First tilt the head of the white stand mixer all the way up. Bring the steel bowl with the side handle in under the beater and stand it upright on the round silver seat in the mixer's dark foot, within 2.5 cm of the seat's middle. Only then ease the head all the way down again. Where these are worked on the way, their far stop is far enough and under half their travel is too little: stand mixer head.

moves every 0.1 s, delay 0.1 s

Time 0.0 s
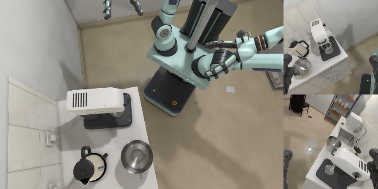C573 R478676408523545414418461457152t500408677i515590678m485590678e548660480 L573677346421561496516527595152t500592677i515409678m485409678e696692349

hold
R500498495500499499500t500504500i500497500m500497500 L498502497500499500500t500496500i500504500m500504500
R499496488501498498500t500507500i500493500m500493500 L496507493501497500500t500493500i500508500m500508500
R498493479502496497500t500510500i500490500m500490500 L493513487503494500500t500490500i500510500m500510500
R497490471503494495500t500510500i500490500m500490500 L490517481504492500500t500489500i500510500m500510500
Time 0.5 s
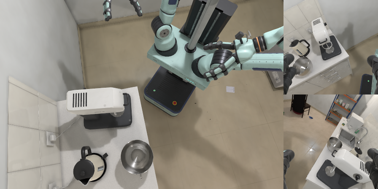C573 R477675404527546415419464454145t500415677i515583679m485583679e544659479 L572680343421561494512525596145t500585677i515417678m485417678e697692350

R497488462504493494500t500509500i500490500m500490500 L487522476504490500500t500491500i500510500m500510500
R497486456504492493500t500507500i500489500m500489500 L485527472505488500500t500493500i500511500m500511500e500497505
R497485451504492493500t500506499i500490499m500490499 L483530468505485500500t500494500i500511500m500511500e498495506
R498484449504491493500t500506499i500490499m500490499 L482531466505484501500t500494500i500511500m500511500
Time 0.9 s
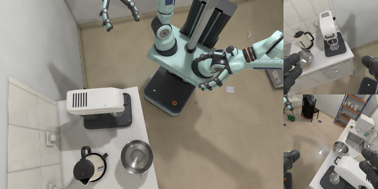C573 R477669386541548423422475443122t500425677i515570678m485570678e528657473 L566690332423562485496518598122t500575677i515430678m485430678e696690352

R499484449504492493500t500506500i500490500m500490500 L482531466506484501500t500493500i500511500m500511500
R500485449504492494500t500507500i500489500m500489500 L482531466506484500500t500493500i500511500m500511500
R502486448504493496500t500508500i500488500m500488500 L482531466506484500500t500492500i500511500m500511500e484480509
R503488449505494497500t500509500i500488500m500488500 L482531467506484500500t500492500i500511500m500511500e481479507
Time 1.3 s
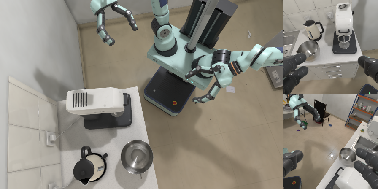C573 R477663365554550433428486432101t500434677i515557678m485557678e505658463 L558703317427564474474509596100t500566677i515443678m485443678e691684357

R507490449505496499500t500509500i500488500m500488500 L483530467506484501500t500491500i500512500m500512500e477477508
R511492449505498502500t500509500i500488500m500488500 L483530467506483501500t500491500i500512500m500512500e472474508
R516496451506502505500t500509500i500488500m500488500 L482530467506483501500t500491500i500512500m500512500e466473507
R520502456507505510500t500509500i500489500m500489500 L482531466506484500500t500491500i500512500m500512500e460473505
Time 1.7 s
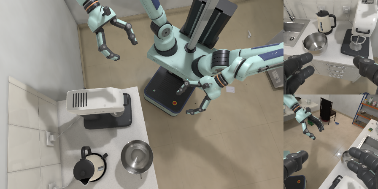C573 R481660344556558440431492428076t500444677i515543678m485543678e488663449 L551716303434566464452500588076t500556677i515457678m485457678e680673359

R523507465506508513500t500509500i500495500m500495500 L482532465506484500500t500491500i500505500m500505500e455473503
R523510475505510515500t500510500i500495500m500495500 L482531465506483501500t500490500i500505500m500505500e451475502
R522513485504511515500t500511500 L482531466505484501500t500489500i500504500m500504500
R520516491504512515500t500502500i500499500m500499500 L482531466505485501500t500489500
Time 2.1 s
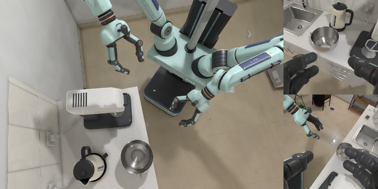C573 R490665333537572441425484435058t500456677i515536678m485536678e491662444 L544730288443570456433492574057t500544677i515464678m485464678e660663360

R518518494504512515500t500506499i500494499m500494499 L482530465505485501500t500497499i500504499m500504499
R517518496503512515500t500502500i500499500m500499500 L482531464506485501500t500490497i500509498m500509498
R516519498503511515500t500505500 L482531463505486502500t500497500i500500499m500500499
R516521500503511515500t500504500i500499500m500499500 L483530463505488503500t500495500i500502500m500502500
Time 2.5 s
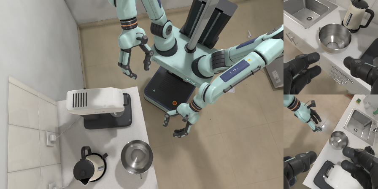C573 R497673330511580441420471447051t500460676i515534678m485534678e498659449 L537743274452573452420486558041t500534675i515471677m485471677e635658357

R516522501503512515500t500503500i500502500m500502500 L485529464504490503500t500501501i500496501m500496501
R515523501503512515500t500501500 L487527467504492503500i500497501m500497501
R514524501503512515500 L490522472502495504500
R512525502503512514500 L493517477501498505500
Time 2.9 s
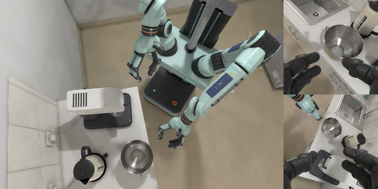C573 R502683331484582445420456459050t500463676i515535678m485535678e502658451 L531754260455574451414479547045t500535676i515467678m485467678e619660349

R511526502502511513500 L497512483500502505500
R510526502502511513500 L501507489499504505500
R508525502502510512500 L502502493498506505500
R505522501502508509500 L501501495498506505500
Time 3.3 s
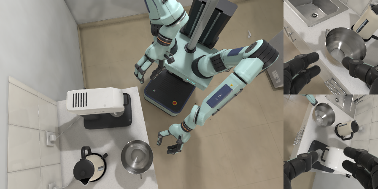C573 R506693332461578451424443470050t500463676i515536678m485536678e502658447 L531758255448571452418474551046t500535676i515467678m485467678e622663342

R503520501501507507500 L501502494499505504500
R502519501501506507500 L500504495499504504500
R502520500501507508500 L499504493499504504500
R500528500501508509500 L496508490500503504500
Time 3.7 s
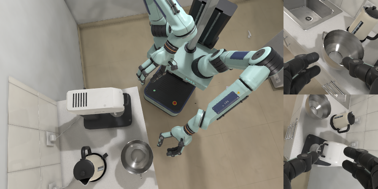C573 R506701332448573456428435477050t500463676i515536678m485536678e502658441 L531759253441567455423471556046t500535676i515467678m485467678e628667335

R499536499501510511500 L493513485501502505500
R494543497501511511500 L487519482502500505500
R490548495500511511500e497507460 L483523478503497505500
R486549494499509510500 L481523480504495504500
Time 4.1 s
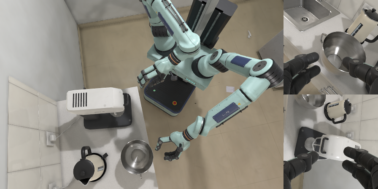C573 R504718331431564466436424487050t500463676i515536678m485536678e502660428 L526766245437564456425464555046t500535676i515467678m485467678e627674324

R483548493498507508500 L483521483504494503500
R484540494498506506500 L487515488502495501500
R486533495499505505500 L491510492501497501500
R489524496499503503500 L495504496501498501500
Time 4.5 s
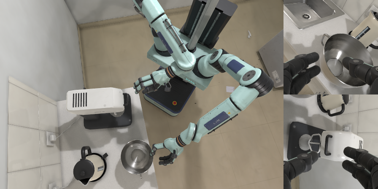C573 R497735329422556471443418494050t500463676i515536678m485536678e501664415 L520773239438564455423460549046t500535676i515467678m485467678e619678318

R493517497 L499502498
R496509499500501501500
hold
hold
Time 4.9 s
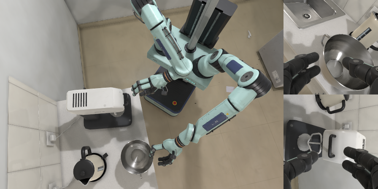C573 R495740328421554472445417496050t500463676i515536678m485536678e501665411 L520773239438564455422459548046t500535676i515467678m485467678e619679318

R500499500
hold
hold
R496503498t500501500i500499500m500499500
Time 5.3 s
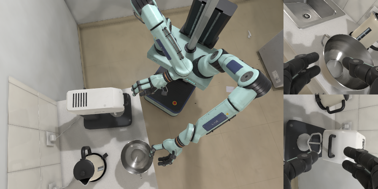C573 R495740328421554472445417496050t500463676i515536678m485536678e501665412 L520773239438564455422459548046t500535676i515467678m485467678e619679318

R490507497t500504500i500496500m500496500
R484511495t500505500i500495500m500495500
R482513494t500505500
R480515493t500505500i500496500m500495500
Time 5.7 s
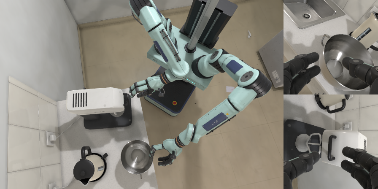C573 R489744326421554472444417496042t500468676i515532678m485532678e498667410 L520773239438564455422459548046t500535676i515467678m485467678e619679318

R480515493t500505500i500496500m500496500
R481514494t500504500i500496500m500496500
R483512494t500504500i500496500m500496500
R486510496t500504500i500496500m500496500
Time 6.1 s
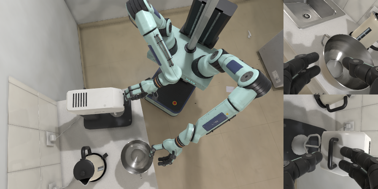C573 R481749323421554472445417496032t500473676i515527678m485527678e494669408 L520773239438564455422459548046t500535676i515467678m485467678e619679318

R490507497t500504500i500496500m500496500
R494504499t500504500i500496500m500497501
Rt500504500i500496500m500498501
Rt500504500i500496500m500499501
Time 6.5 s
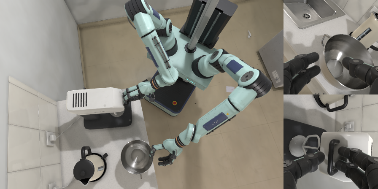C573 R479751322421554472445417496021t500478676i515523678m485518677e493670407 L520773239438564455422459548046t500535676i515467678m485467678e619679318

R498501500t500504500i500496500m500498501
Rt500504500i500496500
Rt500504500i500496500m500498501
Rt500504500i500496500m500498501
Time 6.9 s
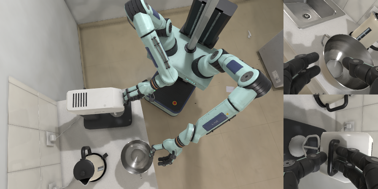C573 R478751322421554472445417496012t500482676i515518678m485515677e493670407 L520773239438564455422459548046t500535676i515467678m485467678e619679318

Rt500504500i500496500m500498501
Rt500504500i500496500m500497501
Rt500499500i500496500m500497501
Ri500496500m500496500
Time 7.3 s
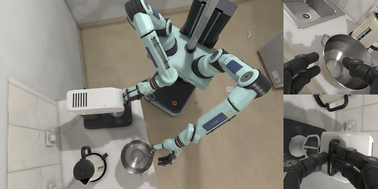C573 R478751322421554472445417496006t500485677i515514678m485512678e493670407 L520773239438564455422459548046t500535676i515467678m485467678e619679318

R499496500t500502500i500499500m500500499
R498490500499499500500t500511496i500495497m500495497
R496482500t500519492i500489495m500489495
R493474499t500526487i500485493m500485493
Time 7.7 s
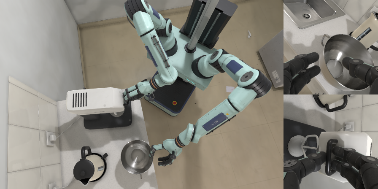C573 R478749322421554471444417495005t500482678i515510676m485508676e493669410 L520773239438565455422459547046t500535676i515467678m485467678e619679318

R489467499i500488495m500488495
R487460499499500501500
R484458499
R481459499499499502500t500524489
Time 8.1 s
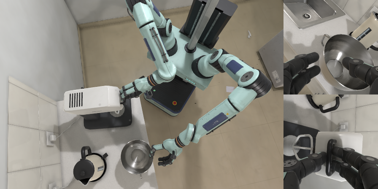C573 R473735322421554471445417496003t500484676i515510676m485508676e494665418 L520773239438564455422459548046t500535676i515467678m485467678e619679318

R479462498m500488494
R477463498
R475464498499500501500
R474465498499499502500t500522490i500487494
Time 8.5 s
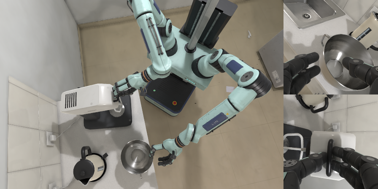C573 R464721321421553470445416496000t500485676i515510676m485506675e494663425 L520773239438564455422459548046t500535676i515467678m485467678e619679318

R473466498e495499511
R473467499
R472469499499500501500
R472471499499499502500i500487494m500492497
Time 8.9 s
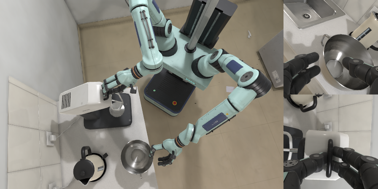C573 R452708320420552469446416496000t500487676i515509676m485505675e492663429 L520773239438565455422459548046t500535676i515467678m485467678e619679318

R473475499499499502500
R476479499
R481484499t500519491i500485492m500491495
R487488500
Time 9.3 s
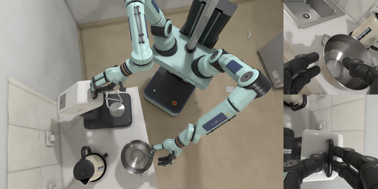C573 R442701319420552469447415496000t500488675i515511677m485506676e491663430 L520773239438565455422459547046t500535676i515467678m485467678e619679318

R493492500499499502500
R499495501
hold
Rt500518492i500483491
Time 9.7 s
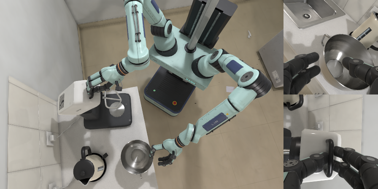C573 R440699319420551468447415496000t500488675i515511677m485506676e491663430 L520773239438565455422459547046t500535676i515467678m485467678e619679318

hold
L500500500t500499500i500502500m500502500
L498505498t500495500i500505500m500505500
L496511495
L494517491t500495500i500505500m500505500
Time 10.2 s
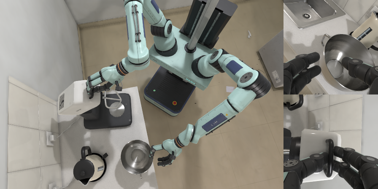C573 R440699319420551468447415496000t500488675i515511677m485506676e491663430 L519776238438565455422459548039t500532676i515470678m485470678e618680316

L493521489t500496500i500505500m500505500
L493523488t500496500i500505500m500505500
L493523487t500496500i500505500m500505500
L492522488t500496500i500505500m500505500
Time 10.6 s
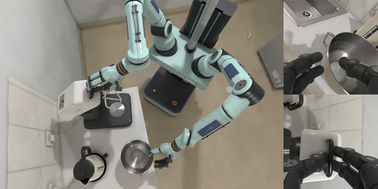C573 R440699319420551468447415496000t500488675i515511677m485506676e491663430 L516785232438565455422459547029t500527676i515476678m485476678e614687310

Rt500517493i500482491 L493520489499500500500t500496500i500505500m500505500
L495516492t500496500i500505500m500505500
L497511495t500496500i500505500m500505500
L498505498t500496500i500505500m500505500
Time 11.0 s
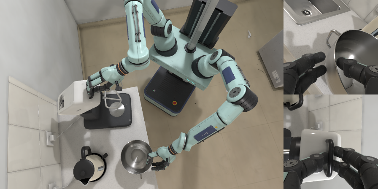C573 R440699319420551468447415496000t500488676i515511677m485506676e491663430 L513792229439565455422459548018t500522676i515481678m485481678e611694305

Lt500496500i500505500m500505500
Lt500496500i500505500m500505500
Lt500496500i500505500m500500499
Ri500481490 Lt500496501i500505500m500499500
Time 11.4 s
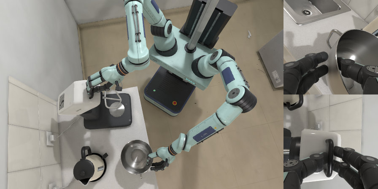C573 R440699319420551468447415496000t500488676i515511677m485506676e491663430 L513793228439564454422459548009t500517676i515487678m485485679e611694305

Lt500496501i500505500
Lt500495500i500505500
Lt500494500
Lt500497499i500502499m500503499
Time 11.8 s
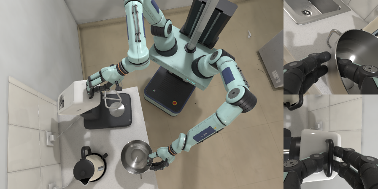C573 R440699319420551468447415496000t500488676i515511677m485506676e491663430 L513792228439564454422459548002t500512677i515492678m485483679e610694305

Lt500491495i500507496m500509496
Lt500483491i500513494m500516494
L500499500t500480489i500515493m500518493
Rt500516493i500481489 Li500514493
L500496500501500501500
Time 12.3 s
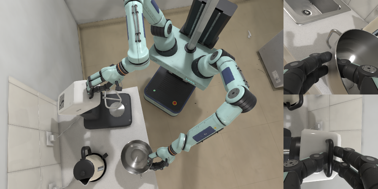C573 R440699319420551468447415496000t500488676i515511677m485506676e491663430 L513793228439565454422460548000t500510676i515495677m485485677e610694305

L500491500502500503500t500480490
R500496501 L500482501503500505500
L500474503504500507500
L498469507503500507500i500512494m500519492
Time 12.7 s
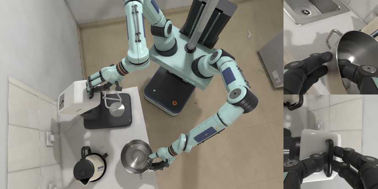C573 R440699319420551468447415496000t500488676i515511677m485506676e491663430 L513789228437564456423456546000t500511676i515496676m485484678e615693305

L497469511
L496475511
L496481509501501502500
L498489505i500510495
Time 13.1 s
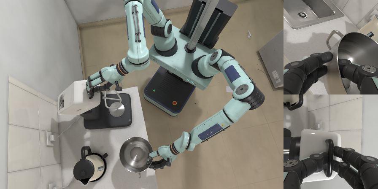C573 R440699319420551468447415496000t500487676i515511677m485506676e491663430 L511778232434562457425452546000t500511676i515496676m485484678e617688309

Rt500515494i500480489m500490495 L500494503
L500497502
hold
L500498501501500502500
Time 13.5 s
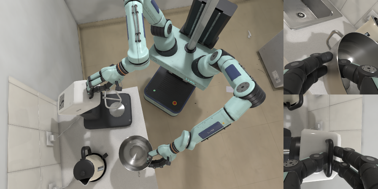C573 R440699319420551468447415496000t500487676i515510677m485505676e491663430 L511776233434562458425452546000t500511676i515496676m485484678e617687310

L500498501502500503500
hold
hold
L496498508
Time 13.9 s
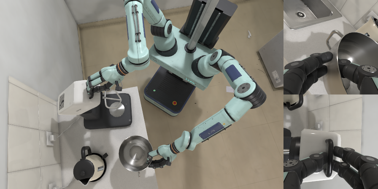C573 R440699319420551468447415496000t500487676i515510677m485505676e491663430 L511776233433562458426451546000t500511676i515496676m485484678e618688309

Ri500480488 L493498514501501502500
L488498522501503502500
L485497526501504501500
L480497534501505501500
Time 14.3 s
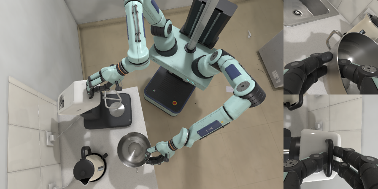C573 R440699319420551468447415496000t500487676i515510677m485505676e491663430 L507776240432562461428451548000t500511676i515496676m485483678e616686311

L477497540501506501500
L475498544501506502500i500509496m500521492
L474497546501506502500
L473498547501507501500
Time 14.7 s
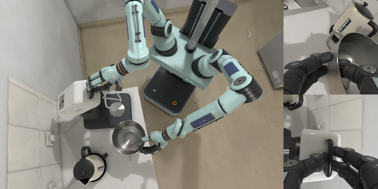C573 R440699319420551468447415496000t500487676i515510677m485505676e491663430 L496776257429561466432451554000t500511676i515496676m485483678e610682315

Rt500515494i500479487m500490494 L473498546501507501500
L474499545501507501500
L475498544501506501500
L476499543502506501500
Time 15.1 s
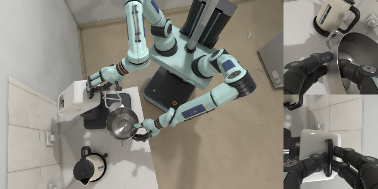C573 R440699319420551468447415496000t500487676i515510677m485505676e491663430 L485776276426562473437451561000t500511676i515496676m485483678e603680321

L476499542502506501500
L477499539501506501500
L478499538501505501500
L482500533501505501500e481497515
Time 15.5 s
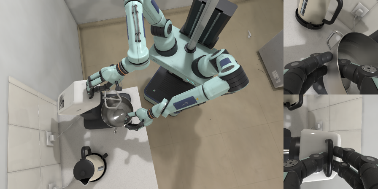C573 R440699319420551468447415496000t500487676i515510677m485505676e491663430 L475777292425562479442452565000t500511676i515496676m485483678e595678326

L485502528502504501500e483499512
L489507522e486503505
L492512516501502501500e489507497
L498513505e495509491
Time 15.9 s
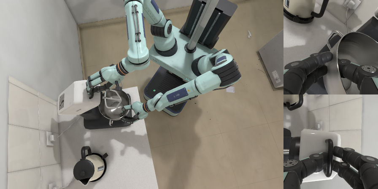C573 R440699319420551468447415496000t500487676i515510677m485505676e491664430 L470780301424563482444452568000t500511676i515496676m485483678e588678330

L500510502e498508490
L500504502e501506492
L501502502e502504494
Le502503495
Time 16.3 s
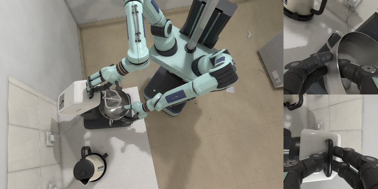C573 R440699319420551468447415496000t500487676i515510677m485505676e491664430 L470783301424562483445452568000t500511676i515496676m485484678e587680328

Lt500479489i500508497e502503495
Le501503496
Le501503496
Le501502497
L500501501500500499500t500489495i500504498m500511496
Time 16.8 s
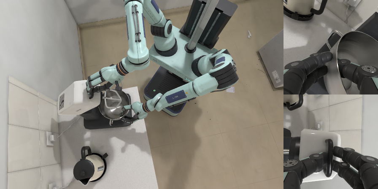C573 R440699319420551468447415496000t500487676i515510677m485505676e491664430 L470783301424562483445451568000t500510676i515496677m485484678e587680328

Lt500501500i500501500m500501500
L500500502i500499500m500499500
L501500502
L502496502t500499499i500498500m500499500
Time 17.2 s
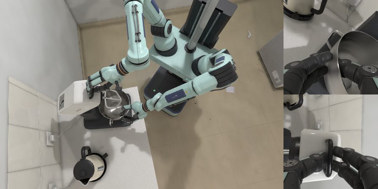C573 R440699319420551468447415496000t500487676i515510677m485505676e491664430 L470783302424563483444452568002t500513677i515495677m485483678e587679329

L505490504t500500499m500499500
L509480506t500504499i500494500m500495500
L513472508t500510499i500485500m500490499
L517471504t500514500i500480500m500488500
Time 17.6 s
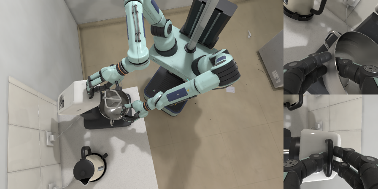C573 R440699319420551468447415496000t500487676i515510677m485505676e491664430 L472777304424563483444452568008t500516676i515491677m485480678e592675332

L520474496t500515500i500483501m500488500
L523480486t500512501i500487501m500489501
L524485475t500506500m500493500
L525489469m500497500
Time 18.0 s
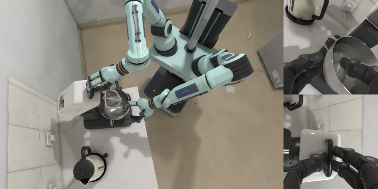C573 R440699319420551468447415496000t500487676i515510677m485505676e491664430 L481768300424563482444452568041t500532676i515471678m485466678e604671331

L525491467m500501500
L525491468m500502500
L524491470m500503500
L522492473m500503500
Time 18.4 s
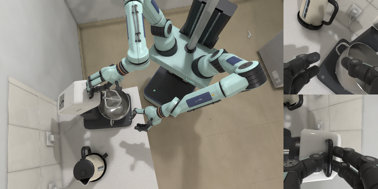C573 R440699319420551468447415496000t500487676i515510677m485505676e491664430 L492764287424563482444452568043t500533676i515469678m485466678e618675323

L517494478
L512496485
L507498492
hold
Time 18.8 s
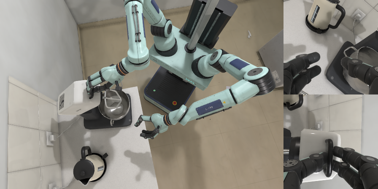C573 R440699319420551468447415496000t500487676i515510677m485505676e491664430 L498762278424563483444452568042t500533676i515469678m485468678e624677320

hold
L500499501
hold
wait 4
R505500501 L500499501
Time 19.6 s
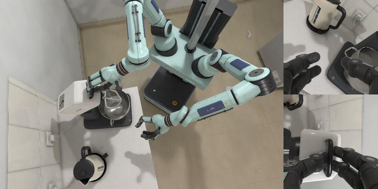C573 R440699319420551468447415496000t500487676i515510677m485505676e491664430 L498762278424563483444452568042t500533676i515469678m485468678e624677320

R511504501
R520509502
R527514503500500501500t500513495i500477486m500488493
R532519503501500501500
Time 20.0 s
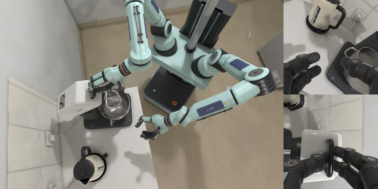C573 R445702319419550468448414497000t500489675i515511676m485506676e492663430 L498762278424563483444452568042t500533676i515469678m485468678e624677320

R533522503 L501499501
R532524503
R531526502500500500500
R529528502
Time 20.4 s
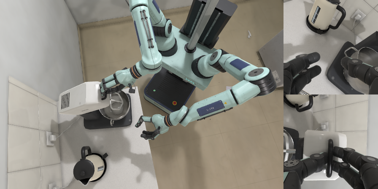C573 R456712320419549469449414497000t500488676i515510675m485505675e493663427 L498761278424563483444452568042t500533676i515469678m485468678e624677320

R528530502501500501500
R526531502 L501500500
R525532502t500515494i500480490m500491496
R523532502
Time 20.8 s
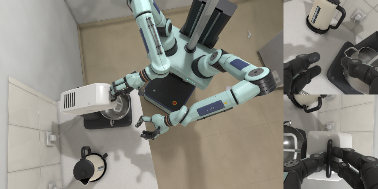C573 R465724321418548469451413497000t500487677i515508674m485503674e494664422 L498762278424563483444452568042t500533676i515469678m485468678e624677320

R521533501501500500500
R520535501
R518536501
R516535501501500500500e497510476
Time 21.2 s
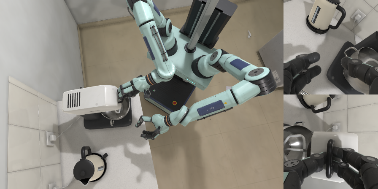C573 R472737321417547469451413497000t500488677i515508674m485502674e495666415 L498762278424563483444452568042t500533676i515469678m485468678e624677320

R515534501t500516493i500480490e497511476
R512531501501500500500
R510526501
R508520500
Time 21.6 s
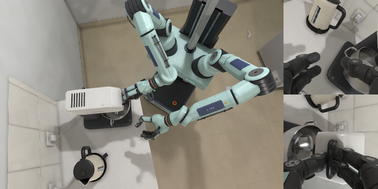C573 R476749322417547470452413497000t500489676i515507674m485502674e494670407 L498762278424563483444452568042t500533676i515469678m485468678e624677320

R507514500
R506507500
hold
R505502500
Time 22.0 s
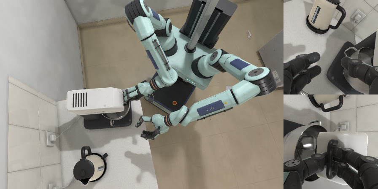C573 R476752322417547470451413498000t500490676i515507674m485502674e494671405 L498762278424563483444452568042t500533676i515469678m485468678e624677320

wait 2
R505503500t500507497i500490495m500496498
Rt500499500i500499500m500499500
R506502501i500501500m500501500
R507501501t500499500
R511498503t500499500i500499499m500500499
R517494505t500499500i500499499m500500499
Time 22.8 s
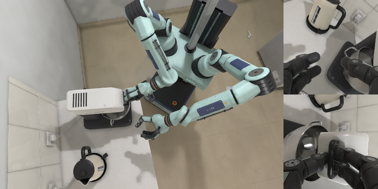C573 R477753322417547470451413497000t500489676i515511676m485505675e494671405 L498762278424563483444452568042t500533676i515469678m485468678e624677320

R527488509t500494500i500501499m500503499
R537483512t500490499i500508499m500508499
R543479515t500486499i500514501m500510498
R540479515t500487500i500517502m500516501
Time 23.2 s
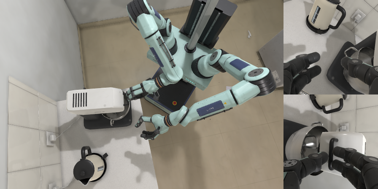C573 R488747325417547469451413497012t500480676i515516675m485513676e500667407 L499761278424563483444452568042t500533676i515469678m485468678e624677320

R535482514501501500500m500512502
R530485513t500497500i500505501 L500500500
R522489509i500501501m500503501 L500499500
R514493506i500499501 L500500500
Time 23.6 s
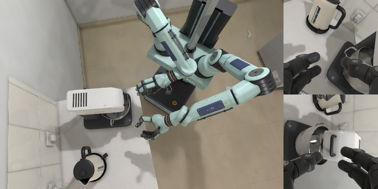C573 R502739330417547470451413497036t500470677i515530677m485527678e506664409 L499761278424563483444452568042t500533676i515469678m485468678e624677320

R506497503
R502499501
hold
hold
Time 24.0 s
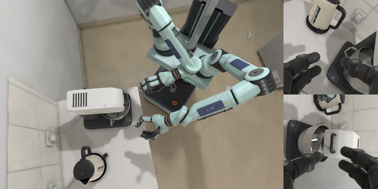C573 R504738331417547470451413496036t500470676i515529678m485528678e507664409 L498762278424563483444452568042t500533676i515469678m485468678e624677320

hold
hold
hold
hold
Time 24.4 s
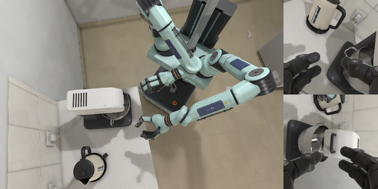C573 R504738331417547470451413496036t500470676i515529678m485528678e507664409 L498762278424563483444452568042t500533676i515469678m485468678e624677320

hold
hold
hold
hold
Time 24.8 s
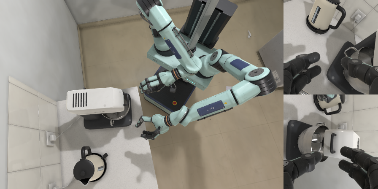C573 R504738331417547470451413496036t500470676i515529678m485528678e507664409 L498762278424563483444452568042t500533676i515469678m485468678e624677320

done
